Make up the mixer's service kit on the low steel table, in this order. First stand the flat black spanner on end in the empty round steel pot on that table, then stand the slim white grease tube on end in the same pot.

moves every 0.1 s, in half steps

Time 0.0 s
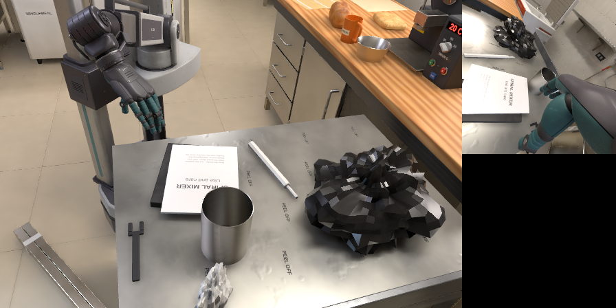C541 R454623427500600500585500448093t515490622i521603619m504605623r487605619l472601598e430582462

R503500499
hold
Ri501500500r500493502l500498501
Ri502500500m501500500r500464501l501481507
Rm502500500r501442485l504457503
Rm502500500r503440464l509440482
Ri501500500r504463462l509453467
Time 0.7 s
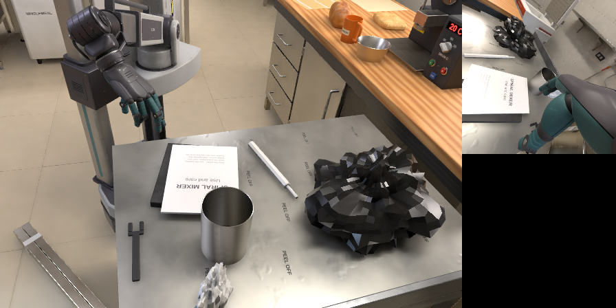C541 R454623427501600500585500448093t515490622i523603619m506605623r489547606l475557602e430583462

Rr503485473l507476471
Rl502495487
Rr500499494l502498494
R501510491500502500500t500504500i500497501m500496500l501499497
R499526480500506500500t500507500i500494502m500493500
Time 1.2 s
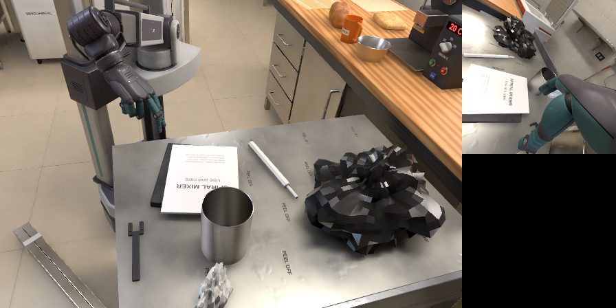C541 R454624427501600500585499448093t515490622i524603619m506605623r491532579l481533572e430583461

R498536472500514500500t500510500i500491503m500490500
R497536469500522500500t500511500i500492502m500489500
R498534472499528502500t500511500i500491502m500489500
R500530476499534502500t500511500i500491501m500489500
R500526478500536500500t500508500i500491501m500495500
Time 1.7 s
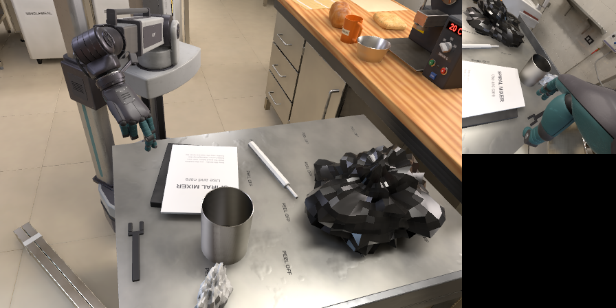C541 R453634419501600500571500430066t515507622i524589623m506588623r491532578l481532571e432591460

R500524478500536500500t500501500m500496500
R500524478499538502500t500499500
R500524478499538502500t500499500
R500524478497536501500t500503500
R500524478497536501500t500501500i500501500m500498500r500499499l501500499
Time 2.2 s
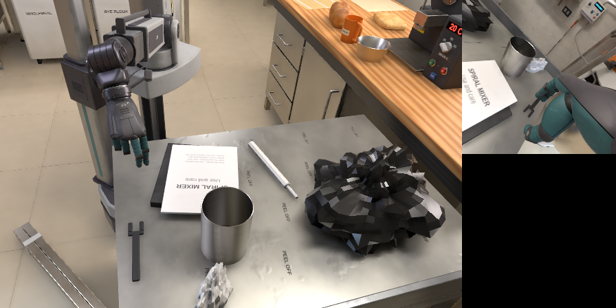C541 R453640413501600501545500411059t515510622i524583623m506584623r491532578l481532571e437597460

R497522479499538502500t500501500m500499500l501500500
R499522477499538502500t500501500i500501500l501500500
R500522478499536502500r500500499l501500499
R500522478499536502500i500499500r500501500l501500500
R500524476500536500500t500501500i500501500r500500499
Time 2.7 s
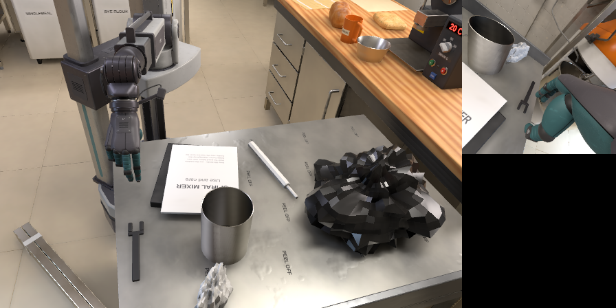C541 R451647407501600500508500400057t515512622i524584623m506583623r491531578l482532570e444602459

R500522476500536500500l501500500
R500520476499538502500i500499500r500499500l500500501
R500520476499538502500i500499500
R498520474501536503500i500499500
R499518473501536503500i500499500
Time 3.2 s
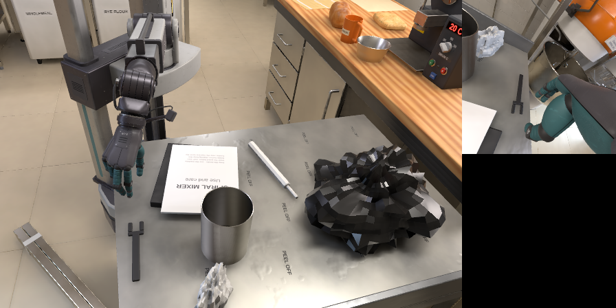C541 R451653400501600500476500403056t515512622i524584623m506583623r491531578l481532570e451607452

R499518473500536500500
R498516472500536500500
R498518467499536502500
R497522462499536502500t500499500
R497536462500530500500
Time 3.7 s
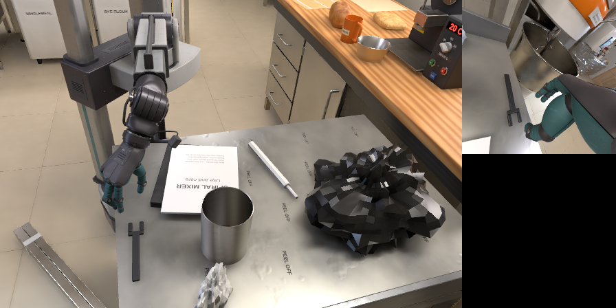C541 R449659391500600500441500419055t515512622i524583623m506583623r491531578l481532571e458611440

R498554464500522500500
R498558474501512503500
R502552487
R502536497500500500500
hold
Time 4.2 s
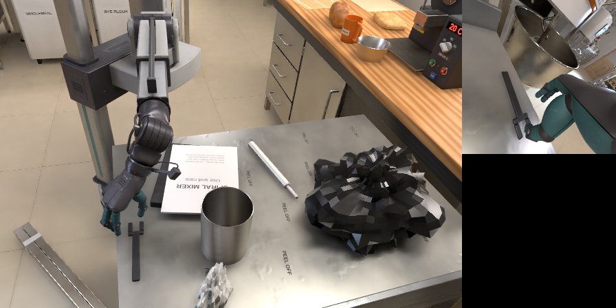C541 R449672385500600501432500426056t515512622i524583623m506583623r491531578l481532571e460623433

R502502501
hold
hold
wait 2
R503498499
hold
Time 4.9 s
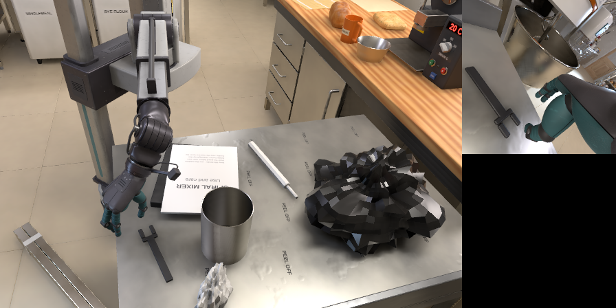C541 R449673385500600500433500426056t515512622i524583623m506583623r491531578l481532571e460623433

R503500499
hold
hold
R514504497500496500500
R524508497500488500500
R527508496500482500500
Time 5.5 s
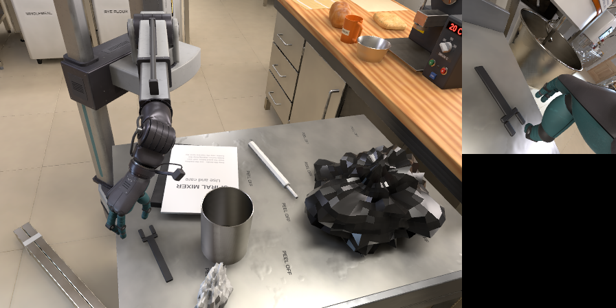C541 R452674385500600500437501422056t515512622i524583623m506583623r491531578l481532571e461624433

R524506497500478500500
R525508495500476500500
R528510495500474500500
R532512495500474500500
R532516495498480499500
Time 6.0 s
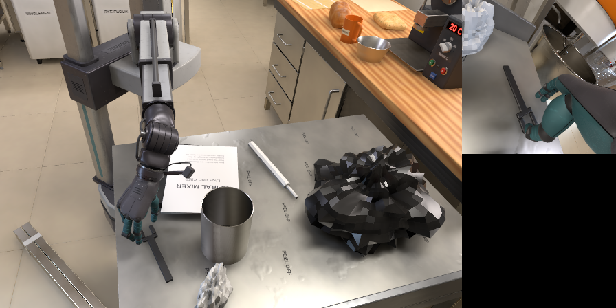C541 R459677383500600501457500410056t515512622i524583623m506583623r491531578l481532571e463626434

R527526496498488499500
R519534496
R511534498500500500500
R506524499
R502514501
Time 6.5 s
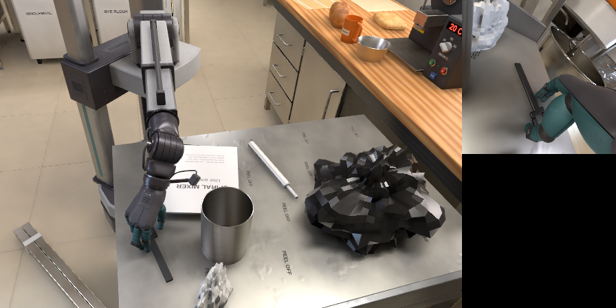C541 R463683383500600500460500408056t515512622i524583623m506583623r491531578l481532571e465632434

hold
hold
R498504499499494502500
R495500497499486502500
R493498495500480500500t499500500
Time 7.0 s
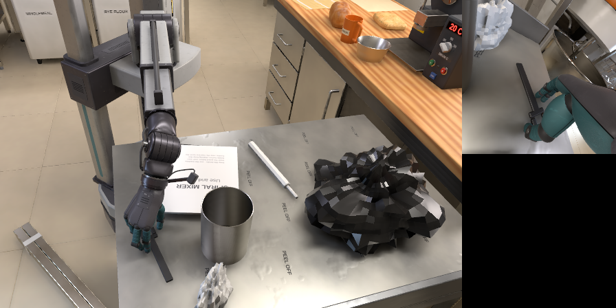C541 R462683382500600500467500406056t516512622i524583623m506583623r491531578l481532571e464632434

R491498496500478500500t498500500
R491498496499474502500
R492500494498470499500
R492500494498468499500
R489500495500468500500t500501500i500501500
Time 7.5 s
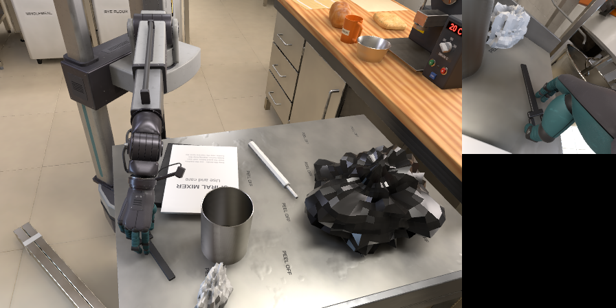C541 R459683381500600500494500400057t515511622i524583623m506583623r491531578l481532571e455632434

R487500491500468500500i500500499
R483500489500466500500
R483500489500466500500
R482500488500468500500
R483500486501468498500i500500501
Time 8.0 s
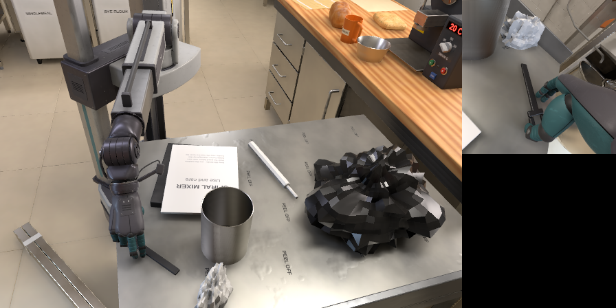C541 R454683378500600500526500403056t515512622i524583622m506583623r491531578l481532571e444632430

R483500486501468498500
R484500484500468500500
R484500484500466500500
R484500484500466500500
R481500485500468500500
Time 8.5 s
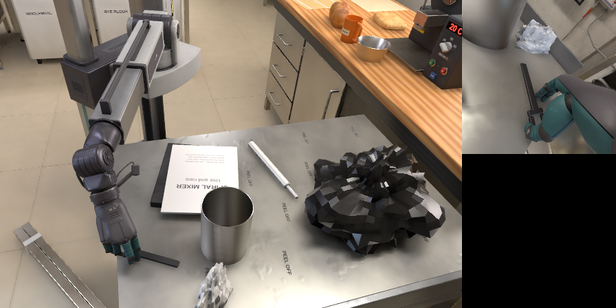C541 R449683373500600500555500416056t515512622i524583623m506583623r491531578l481532571e433632421

R480500484500468500500
R479500481500468500500
R482500480500468500500
R482498483500470500500
R485498487500474500500
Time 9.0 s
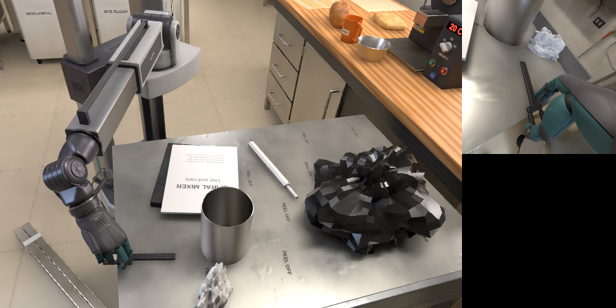C541 R443683369500600500577500437056t515512622i524583623m506583623r491531578l481532571e422632410

R487500487500480500500
R491500489501484498500
R493500493502488501500
R498500496502494501500
R503498499500498500500
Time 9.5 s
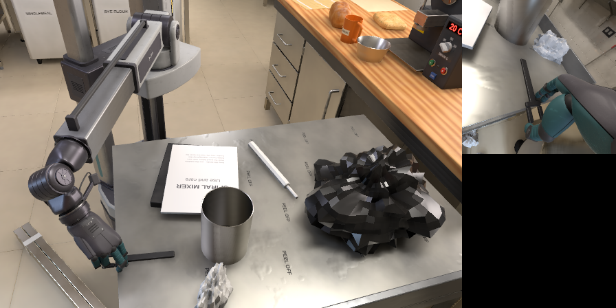C541 R441683366500600500584500446056t515512622i524583623m506583623r491531578l481532571e418632403

hold
hold
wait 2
R496500499
R491500499
R489500498
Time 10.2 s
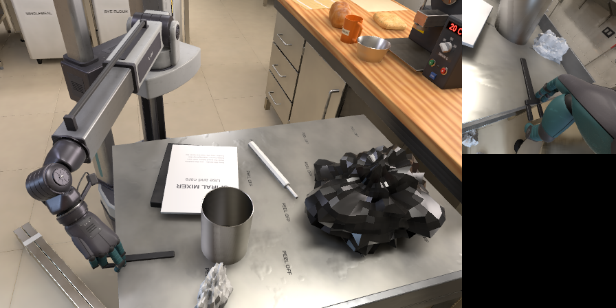C541 R440683366500600500584500446056t515512622i524583623m506583623r491531578l481532571e417632403

R487500498
R487500498
R487500498
R489498498
R494498498
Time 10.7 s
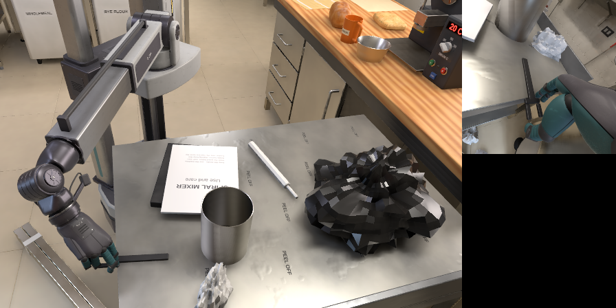C541 R436683366500600500584500446056t515512622i524583623m506583623r491531578l481532571e414632403

hold
hold
hold
R504492501500506500500
R506484499500512500500
R507486500500518500500
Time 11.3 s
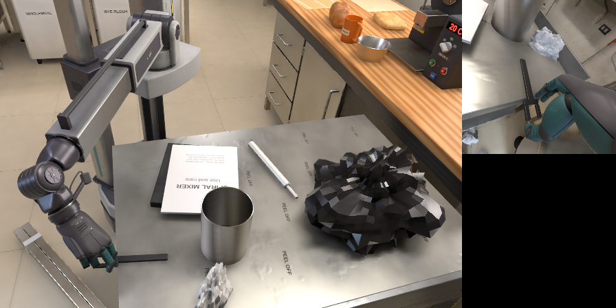C541 R436682366500600500582500443056t515512622i524583623m506583623r491531578l481532571e414630404

R507492500500524500500
R506496499499528502500
R506498499499532502500
R506500499500534500500
R506500499500534500500
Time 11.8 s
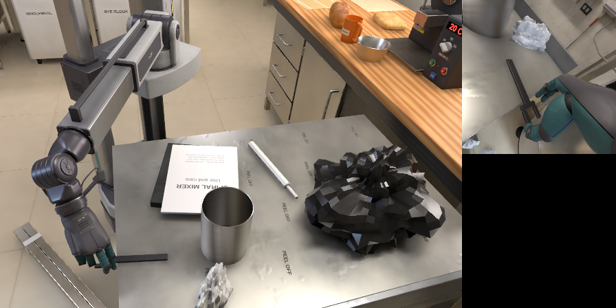C541 R437681365500600500562500422056t515512622i524583623m506583623r491531578l481532571e419630410

R506500499499534502500
R503498499499536502500
R502498501499536502500
R503500502500534500500
R502500501500532500500
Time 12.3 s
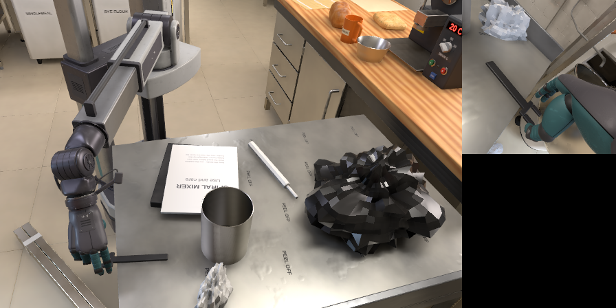C541 R437681365501600500533500405056t515512622i524583623m506583623r491531578l481532571e426630415

R497500501499530502500
R497502501499526502500
R500506500499520502500
R500514500502512501500
R500522500502506501500
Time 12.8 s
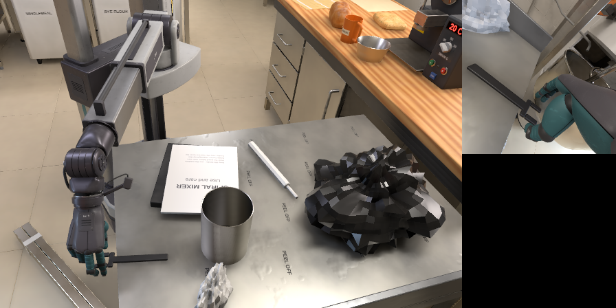C541 R436682365500600500511500401056t515512622i524583623m506583623r491531578l481532571e430631417

R502516501
hold
hold
hold
R503500499500498500500t500504500m500496500
R503502499t500505500i500498500m500495500
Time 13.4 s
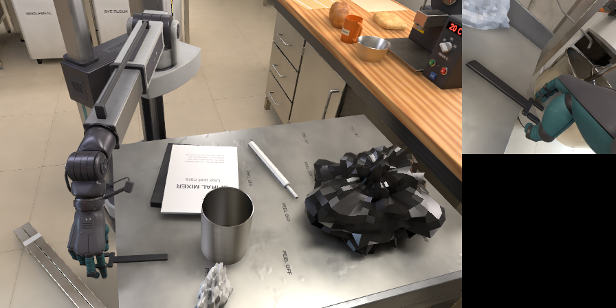C541 R436685365500600500511500401055t515513622i524583623m506582623r491531578l481532571e430633417

Rm500495500
Rm500495500
Rm500495500
Rt500501500i500499500m500495500
Rt500502500m500495500
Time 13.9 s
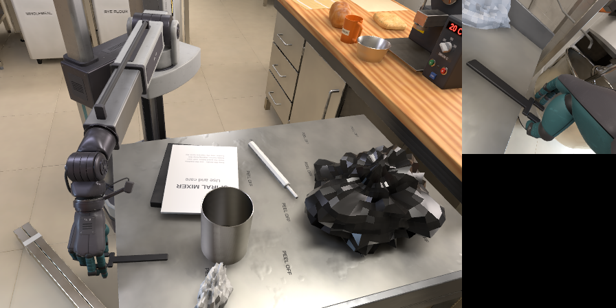C541 R436685365500600500511500401046t515517622i524582623m506574623r491531578l481532571e430633417

Rt500503500m500495500
Rm500495500
Rt500498500m500499500
Rt500501499i500504499m500498499
Rt500513497i500498500m500493498r500500497l501500498
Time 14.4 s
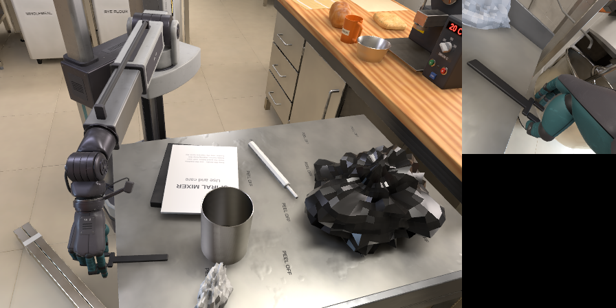C541 R436685365500600500511500401044t515517622i524582623m506570623r491531578l481532571e430633417

Rt502525494i499491500m500487496r500499496l502499496
Rt502531491i499486500m500484494r500499496
Rt502527491m499482493r500499496l502500496
Rt501529490i499489498m499474490r500499496l502500496
Rr500499496l501500496
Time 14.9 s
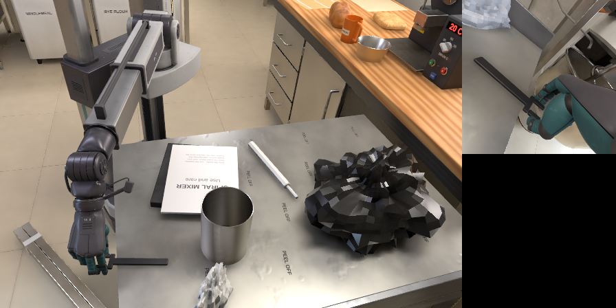C541 R436685365500600500511500401034t517523622i523574623m506571624r491530573l483531564e430633417

Rr500499496l501499496
R503498499t500530489i500492499r500499496l501499496
R506488502r500499496
R511474502r500499496l500500498
R513460502r500500496
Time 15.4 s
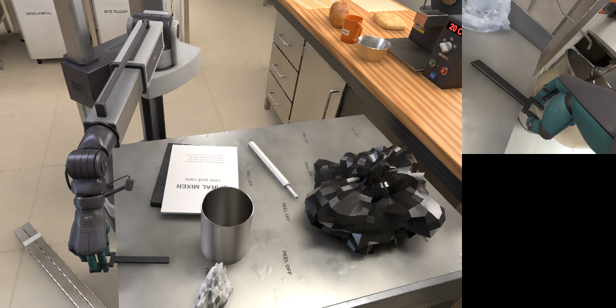C541 R437682365500600500511500401034t517522622i524572623m508570624r492528568l484530559e431631418

R518446502499498502500
R524432504497498505500r500500497l500501499
R527420506494496508500
R532410507492492516500
R534408506487488523500
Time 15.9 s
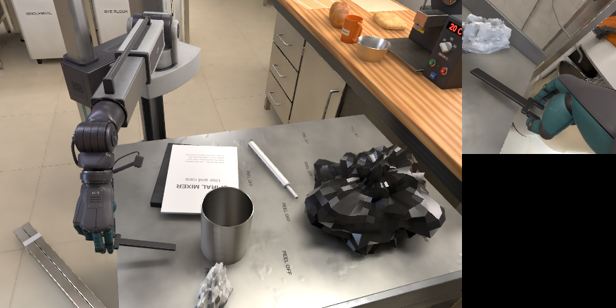C541 R443662366493600496515497401034t517522622i524572623m508570624r492528565l483531557e438615421

R532416507485486526500r500501498l501500500
R527428506484484528500
R530434506484484528500
R530434506484486528500
R532438507484486528500
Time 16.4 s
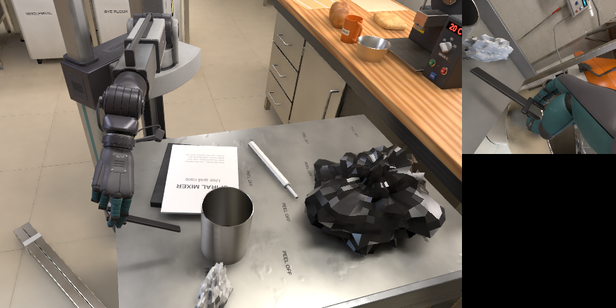C541 R450641367469593478531488406034t517522622i524572623m508570624r492529564l483531556e451601429

R533440508484484528500
R538442509484484528500
R540442508484486528500
R545446509484486528500
R546450510484486528500
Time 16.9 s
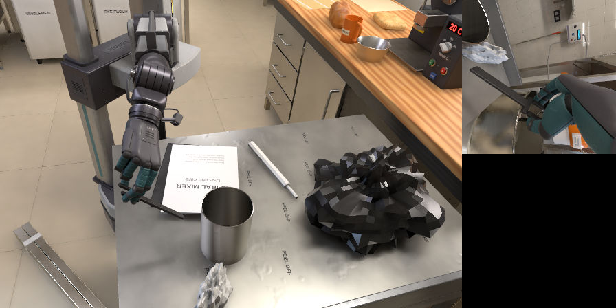C541 R460625369451576458548484414034t517522622i524572623m508570624r492529564l483531556e463594437

R548452511484486528500
R554456510484484528500
R556462509484484528500
R558466511484486528500
R563470514484486528500
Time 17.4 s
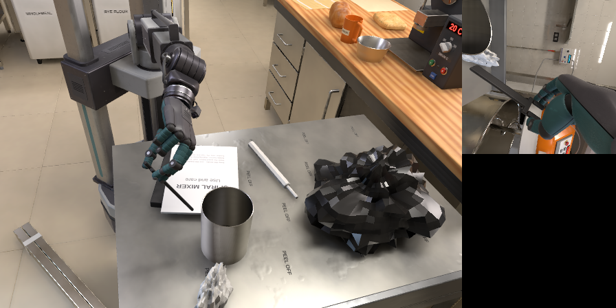C541 R472613371441556442563486423034t517522622i524572623m508570624r492529564l483531556e477592445

R568474515483484529500
R576480513484484528500
R585484514485486526500
R586490513486490520500
R580496514491492513500
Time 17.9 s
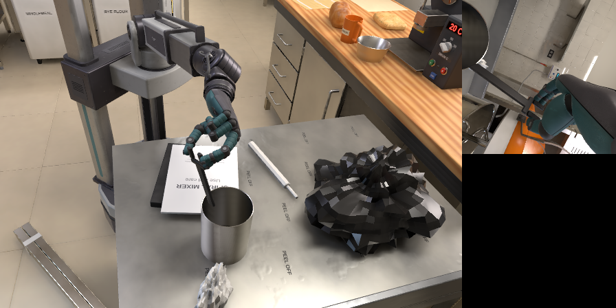C541 R495606375439528426576493435034t517522622i524572623m508570624r492529564l483531556e493595451

R570498511495494507500
R553500507498498503500
R529500503
hold
hold
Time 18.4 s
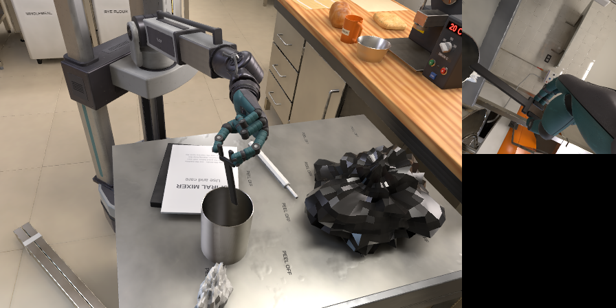C541 R507605376439524424577495437034t517522622i524572623m508570624r492529564l483531556e503596453

hold
hold
hold
Ri500494499m497474489r500500498
hold
hold
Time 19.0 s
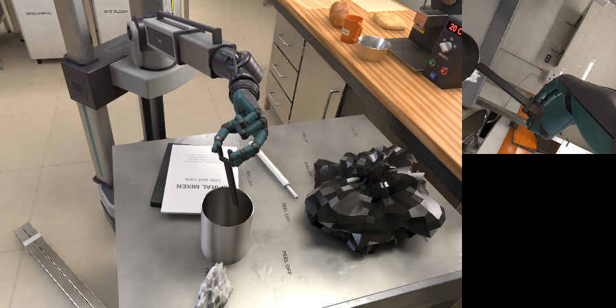C541 R507606376440524424577495437034t517522622i524573623m504570624r492529564l483531556e503596453

R496522502i500492499m502476490
R495544504
R496560502503500499500
R497572498506500499500
R498584496506500499500
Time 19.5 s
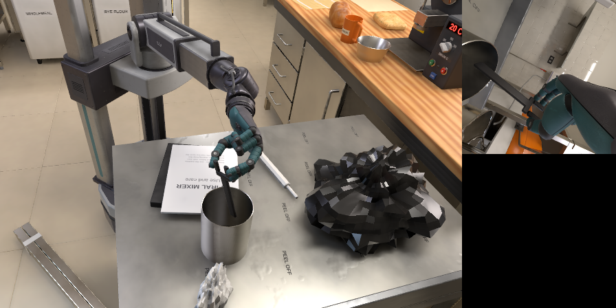C541 R505616377440525424577495437034t517522622i525573623m506570624r492528564l483531556e501606453

R501592496t499531489i498493499m500475489
R502588497503498499500
R501580498
R502566501
R502554501
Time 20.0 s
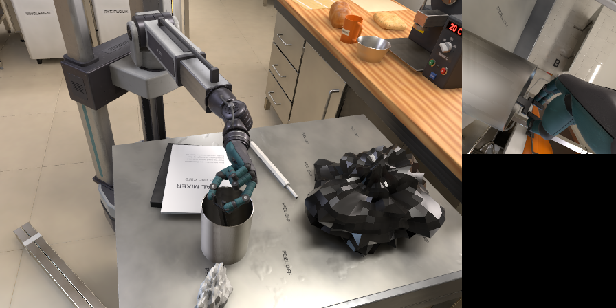C541 R505641376440527425578497437034t516522622i524571623m510570624r492528564l483531556e501625453

R502540501
R501526498
R501512498
Rt502532488i500495499m495474488
hold
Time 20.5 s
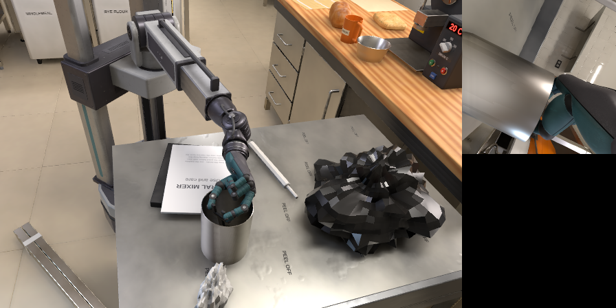C541 R505648376440528425578497437034t515522622i524572623m508570624r492528564l483531556e501630453

R502500501
Ri500493499m502476489
hold
Rt499516496i500496500m501487496r500500499
R501504498t499500500i499500500m496499500r500500501
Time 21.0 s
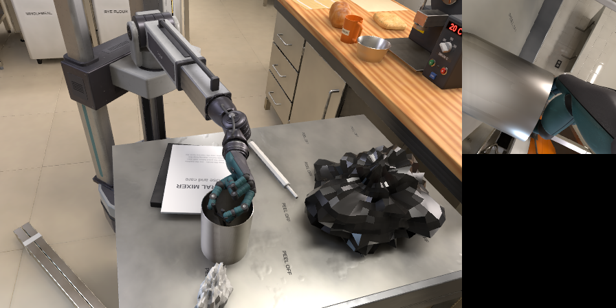C541 R505648376440528425578497437034t518522622i525573623m507570624r492528564l483531556e501630453

Rt499500500i499501500m496500500r499500500
Rt499500500i500501500m498500500r500500499
Rt500500499i500501500m499501500r500500499
Ri500502500
Rt500496499i500505500m499505499r500500501l500500501
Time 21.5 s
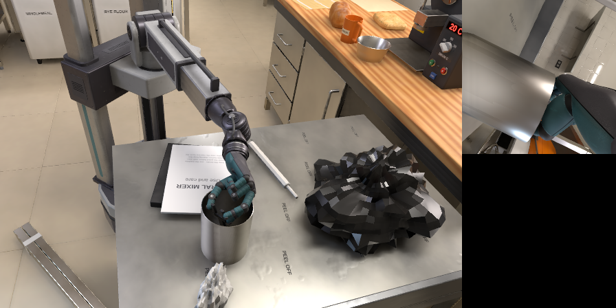C541 R505648376440528425578497437039t517519622i524575623m502572624r492528565l483531556e501631453

Rt499495500i500506500m501507499r499501506l499500505
Rt499498500i500504500m503506499
R502498501i500501500m503502499r499502509l500501509
R502486501t499502500i500499500m502500500l500500505
R502470501i500498500m501500500r500502506l500500506
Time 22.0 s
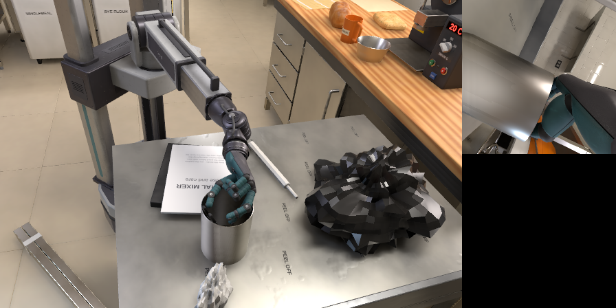C541 R505647376440528425578497437047t516516622i524580623m505578623r491530574l482531565e501630453

R507456507i500498500m501500500r500501503l500500504
R515450520i500498500l500501505
R530458542506496499500r500500501
R542472560513490499500
R547486566520482499500l500501501
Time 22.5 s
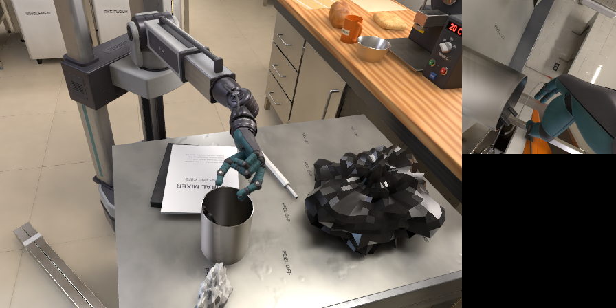C541 R511636385443532424580499440045t515517622i524578623m506578623r491531578l482532570e504618461

R545498565526478498500
R541504557527476499500
R535506548528476498500
R532506546528476498500
R530508545528474498500
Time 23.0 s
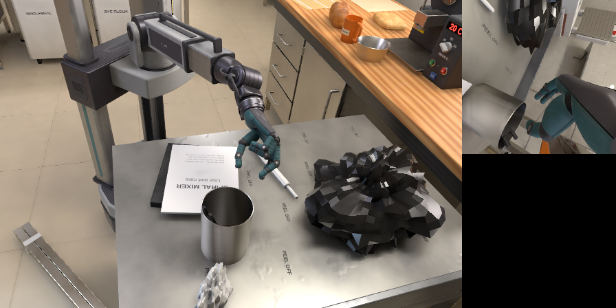C541 R522637400459549423590509458045t515517622i524578623m506578623r491531578l482532570e503609469

R530512545528474498500
R528516544528476498500
R527518542528476498500
R525520541529476496500
R523524540531476497500
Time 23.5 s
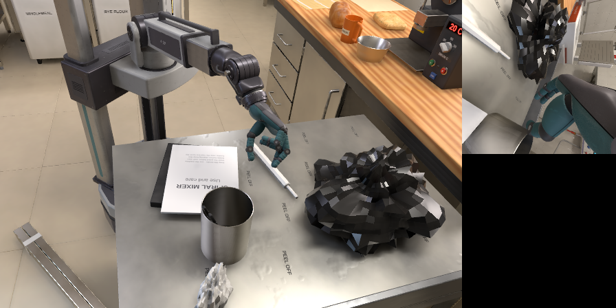C541 R531642414480571432598515487045t515517622i524578623m506578623r491531578l482532570e501604470

R522528539530474499500
R522530539528474498500
R522532539528476498500
R520534538530476499500
R518534537530476499500
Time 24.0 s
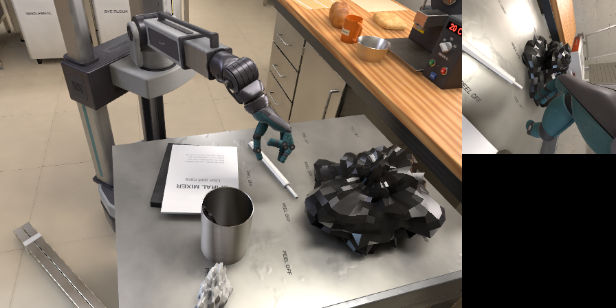C541 R537649425494585448598514512045t515517622i524578623m506578623r491531578l482532570e501605466

R517536536530476499500
R517540536530476499500
R517544538530476499500
R520548542528478498500
R522556546526480498500
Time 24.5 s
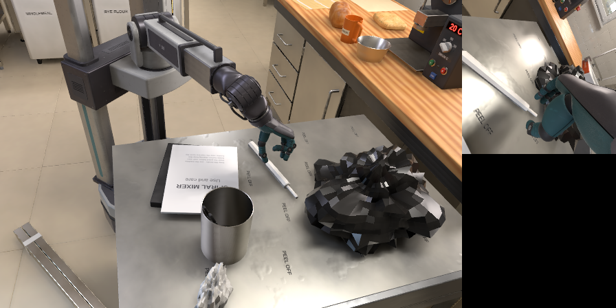C541 R543662439506596474592505539045t515517622i524578623m506578623r491531578l482532570e503613459

R521558548520484499500
R518552541513490499500
R514540533
R508522517
R502508504502500501500
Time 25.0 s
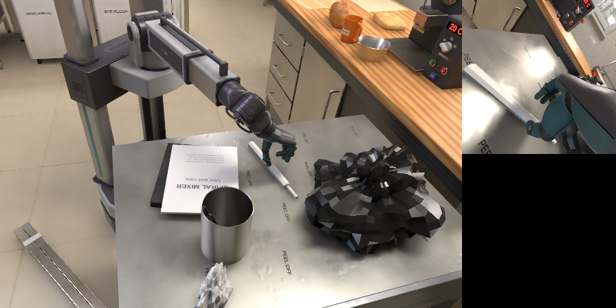C541 R548673449508598484588500547045t515517622i524578623m506578623r491531578l482532570e507624462

hold
hold
R508508481t500501500i500498500m500498500
R516518465t500502500i500499500
R519526465t500509499i499495500m500495499r500500497l501500499
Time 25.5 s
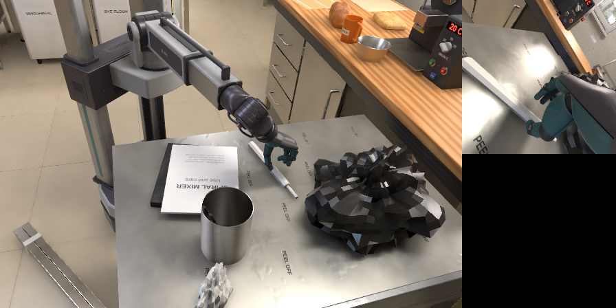C541 R549676446508599485588500547043t515518622i524576623m506576623r491531578l482532570e509626458

R514532473t500502500i500499500m500499500r500500499l500500501
R507532486t500505499i500496500m500497499r500500499l501500500
R503526495t500497500i500501500m500501500r500500501l500500501
R501514498
Ri500502500
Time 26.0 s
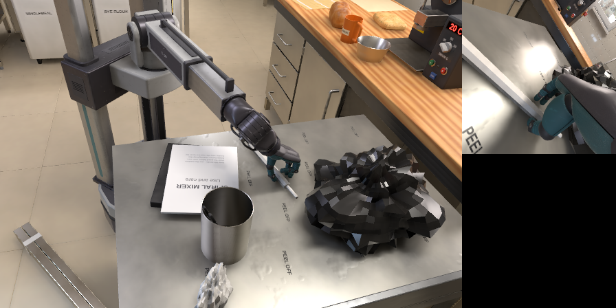C541 R551683442508599485588500547038t515521621i523574623m506575622r491531578l482532570e511631454

hold
R500500500500498500500
hold
R500500500500500500500
Rt500502500i500498500m500499500
R499502497t500505500i500494500m500496500
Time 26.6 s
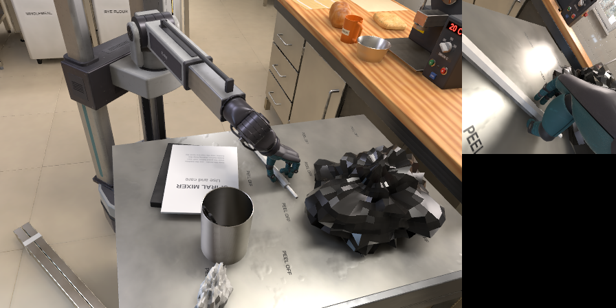C541 R551683442508598485588500548039t515520622i524575623m506575622r491531579l482532570e511632454

R498502496500498500500
Rt500504500i500494500m500496500
Rt500503501i500494500m500496501
Rt500503501i500494500m500496501
Rt500504500i500493499m500495500
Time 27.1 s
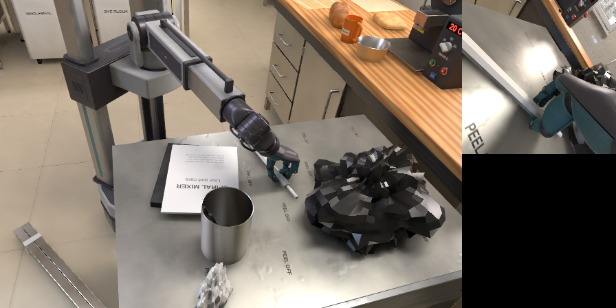C541 R551683441508598485588500548026t515526622i524566623m506568623r491531579l482532570e510632454

Rt500505500i500493499m500494500
Rt500506500i500495499m500494500
Rt500500499i500501500m500495500
Rt500500499
Rt501514496i499495499m500495498r500499498l501500499
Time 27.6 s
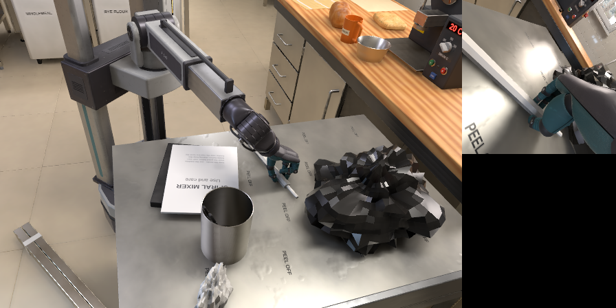C541 R551683441508598485588500548021t515527622i524563623m506562624r491531579l482532570e511632454

Rt502525491i498489497m500490495r500499496l501500497
Rt504532486i498485496m499485492l502499496
Rr500499496l502499496
Rt503529487r500499496l502499496
Ri497485495r500499496l501499496
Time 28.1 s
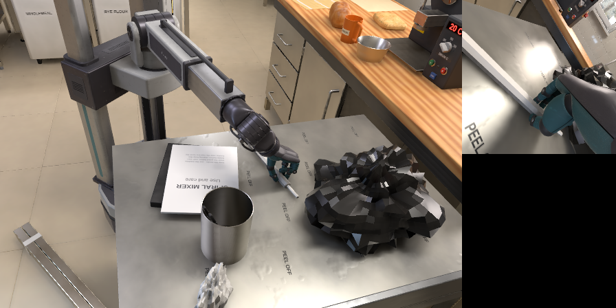C541 R551683441508598485588500548016t515531622i524562623m506562623r492530574l484531565e510632454

Rr500499496l501499496
R500488500r500499496l500500497
R500474500t504529487r500499496l500500497
R501458498r500499496
R499444494r500499496l500501498
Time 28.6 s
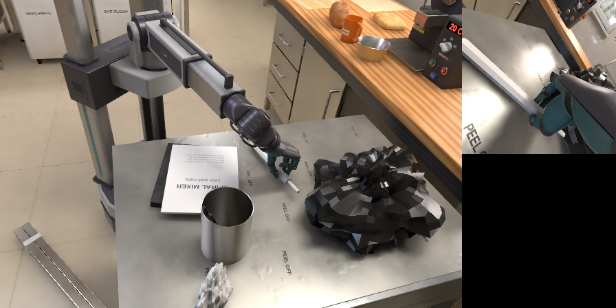C541 R551677441508598485588500548016t515530622i523562623m505561623r492528568l483530559e510627454

R496430492497502501500
R492418490493506500500r500500497l500501499
R492412487484512502500
R490410486477516501500
R492418487474518502500r500501498
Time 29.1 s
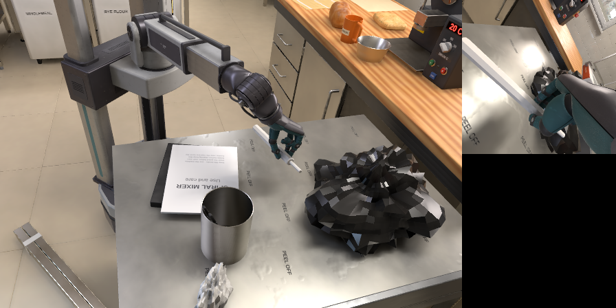C541 R548655438506596473591506540016t515530622i523562623m505561623r492528566l483531557e508607458

R492432490472518502500
R492440490469518503500
R494444491469520503500
R494446491471520504500
R495446489472518502500
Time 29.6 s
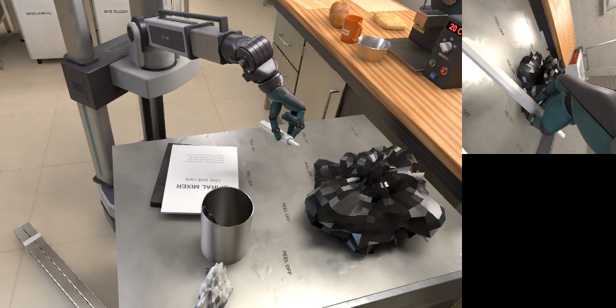C541 R546637434496585447597517520016t516530622i523562623m505561623r492529565l483531557e508594472

R495446489470518501500
R492446487469520503500
R491448484469520503500t502529487r500500498
R491450482469520503500
R489454478469520503500
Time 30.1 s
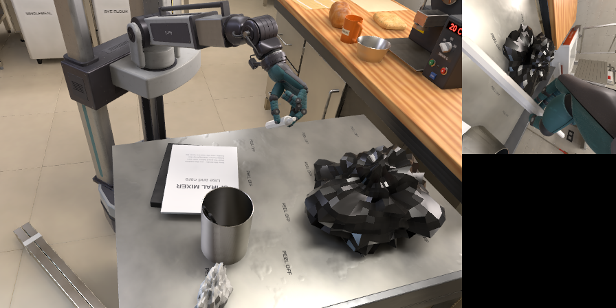C541 R543621429483566427598521496016t515530622i523562623m505561623r492529564l483531557e509587483

R487454477471518504500
R483456472471520504500
R483460469470520501500
R482466466469518503500
R480468462469520503500
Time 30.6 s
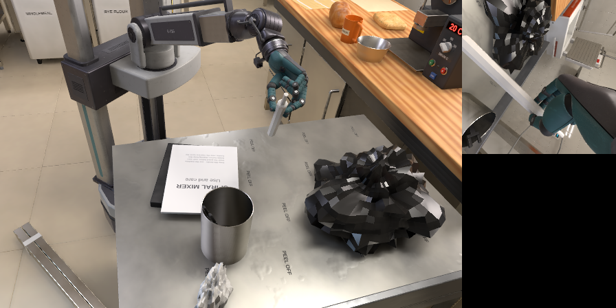C541 R537608421467543416594519472016t515530622i523562623m505561623r492529564l483531557e512587487

R478472458469520503500
R474476456471520504500
R474480453471520504500
R472482449469520503500
R466486440469520503500
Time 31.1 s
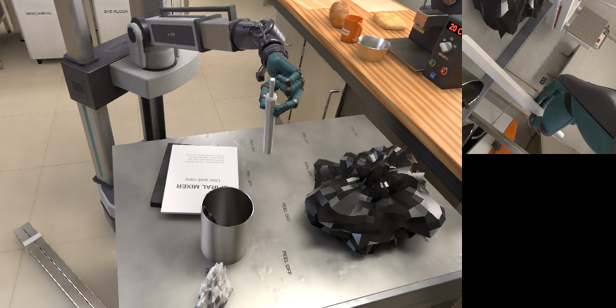C541 R529600409450518415587509451016t515530622i523562623m505561623r492529564l483531557e514592482

R460490431472518502500t501529487
R456494429476516503500
R459498433483512503500
R465500442489506502500
R471502454
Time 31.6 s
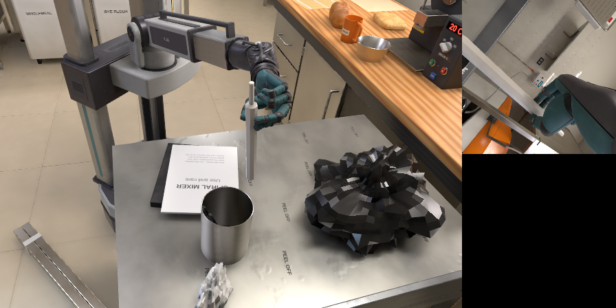C541 R518598391439501420580500439016t514530622i523562622m505562623r492529564l483531557e511598468

R485502473
hold
R500500500
hold
R498502496
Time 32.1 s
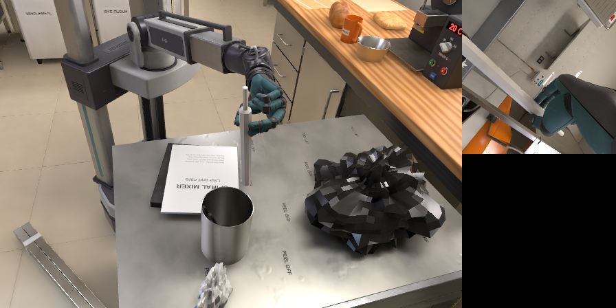C541 R516598388439500420580500439016t514530622i523562622m505562623r492529564l483531557e510599465

R490506483499502502500
R482516473496502502500
R488538482492500504500
R498560496489500509500
R509576508488500511500
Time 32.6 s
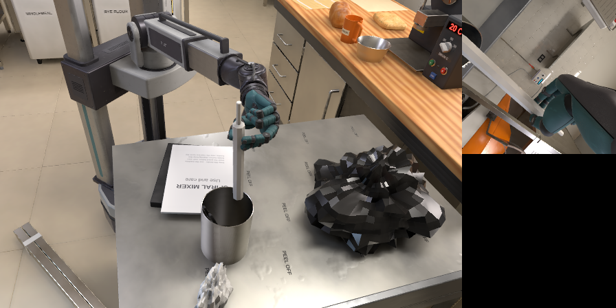C541 R513606384439493421579500439016t514530622i523562622m505562623r492529564l483531557e508609462

R513584516486500510500
R513588513490500508500
R509590508495500504500
R505582503499500502500
R501572498
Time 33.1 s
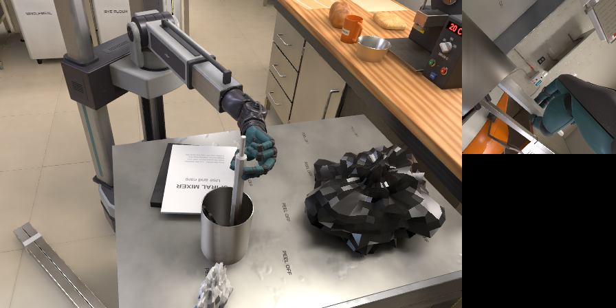C541 R515629387440483422579500439016t514530622i523562622m505562623r492529564l483531557e509633465

R501560498
R500548500
R500536500
R501526498
R501512498
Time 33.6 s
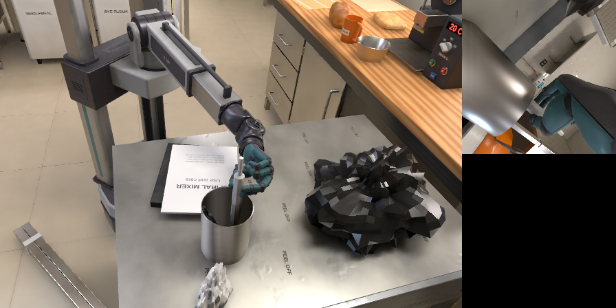C541 R515641387440484422579500439016t514530622i523562622m505562623r492529564l483531557e509643464

hold
Rt504528488
hold
Rt503522492i499489497m500488495
Rt501508498i500496499m500496499r500500499
Rt499500500i500501500m500501500r500499500
Rt500500499r499500500
Rt500500499i500501500m500501500r500500499
Rt501500500r500501500
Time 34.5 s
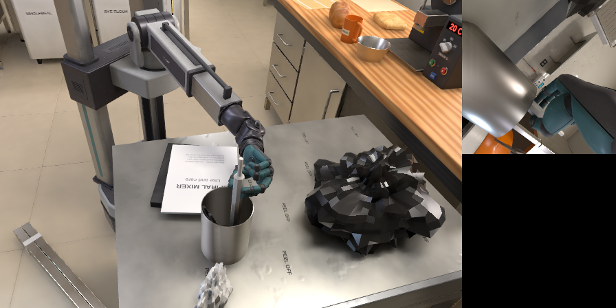C541 R515642387440484422579500439021t513528622i523564623m505564623r492528565l483531557e510643464

Rt501498500i500503500m500503500
Rt501494500i500507500m500507499r500500503l500500504
Rt501492499i500511500m500510499r499501507
Rt501491500i501512500m501511500r499501506l500500509
Ri501508500l500500505
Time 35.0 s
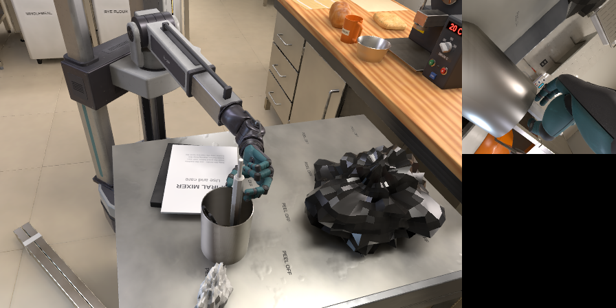C541 R515642387440484422579500439039t514520621i523575623m506574623r492529571l483531562e509643464

Ri500503500r500502506l500501508
Rm500501500r500501504
Rl500501505
R502500501r500500502
R509500511l500501502
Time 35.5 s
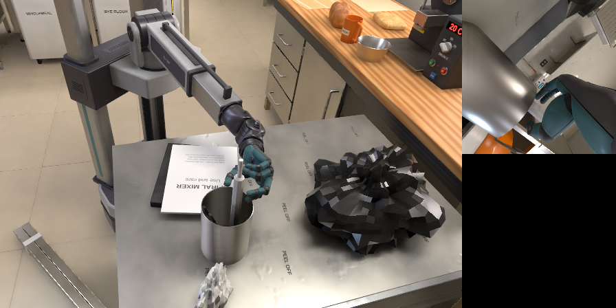C541 R515642387440484422579500439046t515517622i523578623m506578623r492531577l482532569e510643464

R520500524
R528498536
R536492546
R543476554
R545460558
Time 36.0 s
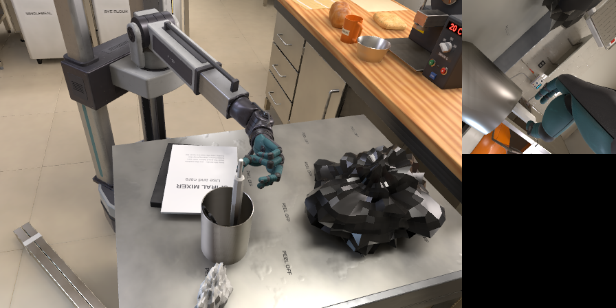C541 R522641397440484422579500439046t515517622i523578623m506578623r492531579l482532570e516641474

R543452554t500501500
R536454546
R530460537
R522468527
R513482513
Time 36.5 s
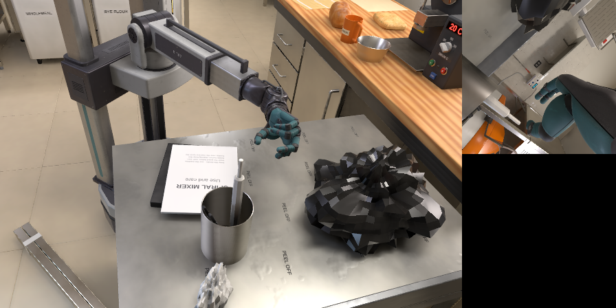C541 R533628411440484422579500439045t515518622i523578623m506578623r492531579l482532570e523631485

R505496503
hold
hold
hold
hold
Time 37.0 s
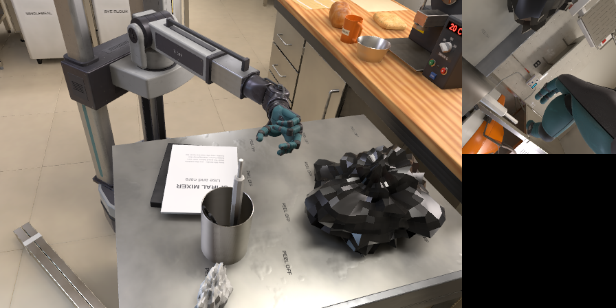C541 R533627411440484422579500439045t515518622i523578623m506578623r492531579l482532570e524631485

hold
hold
hold
hold
hold
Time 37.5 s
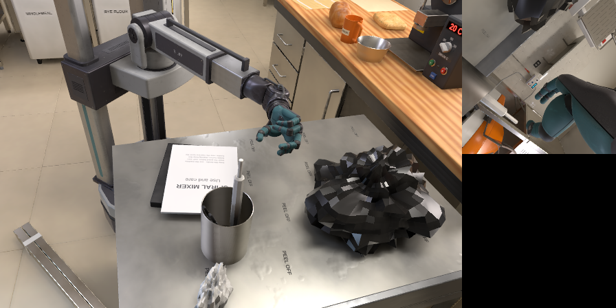C541 R533627411440484422579500439045t515518622i523578623m506578623r492531579l482532570e524631485

done
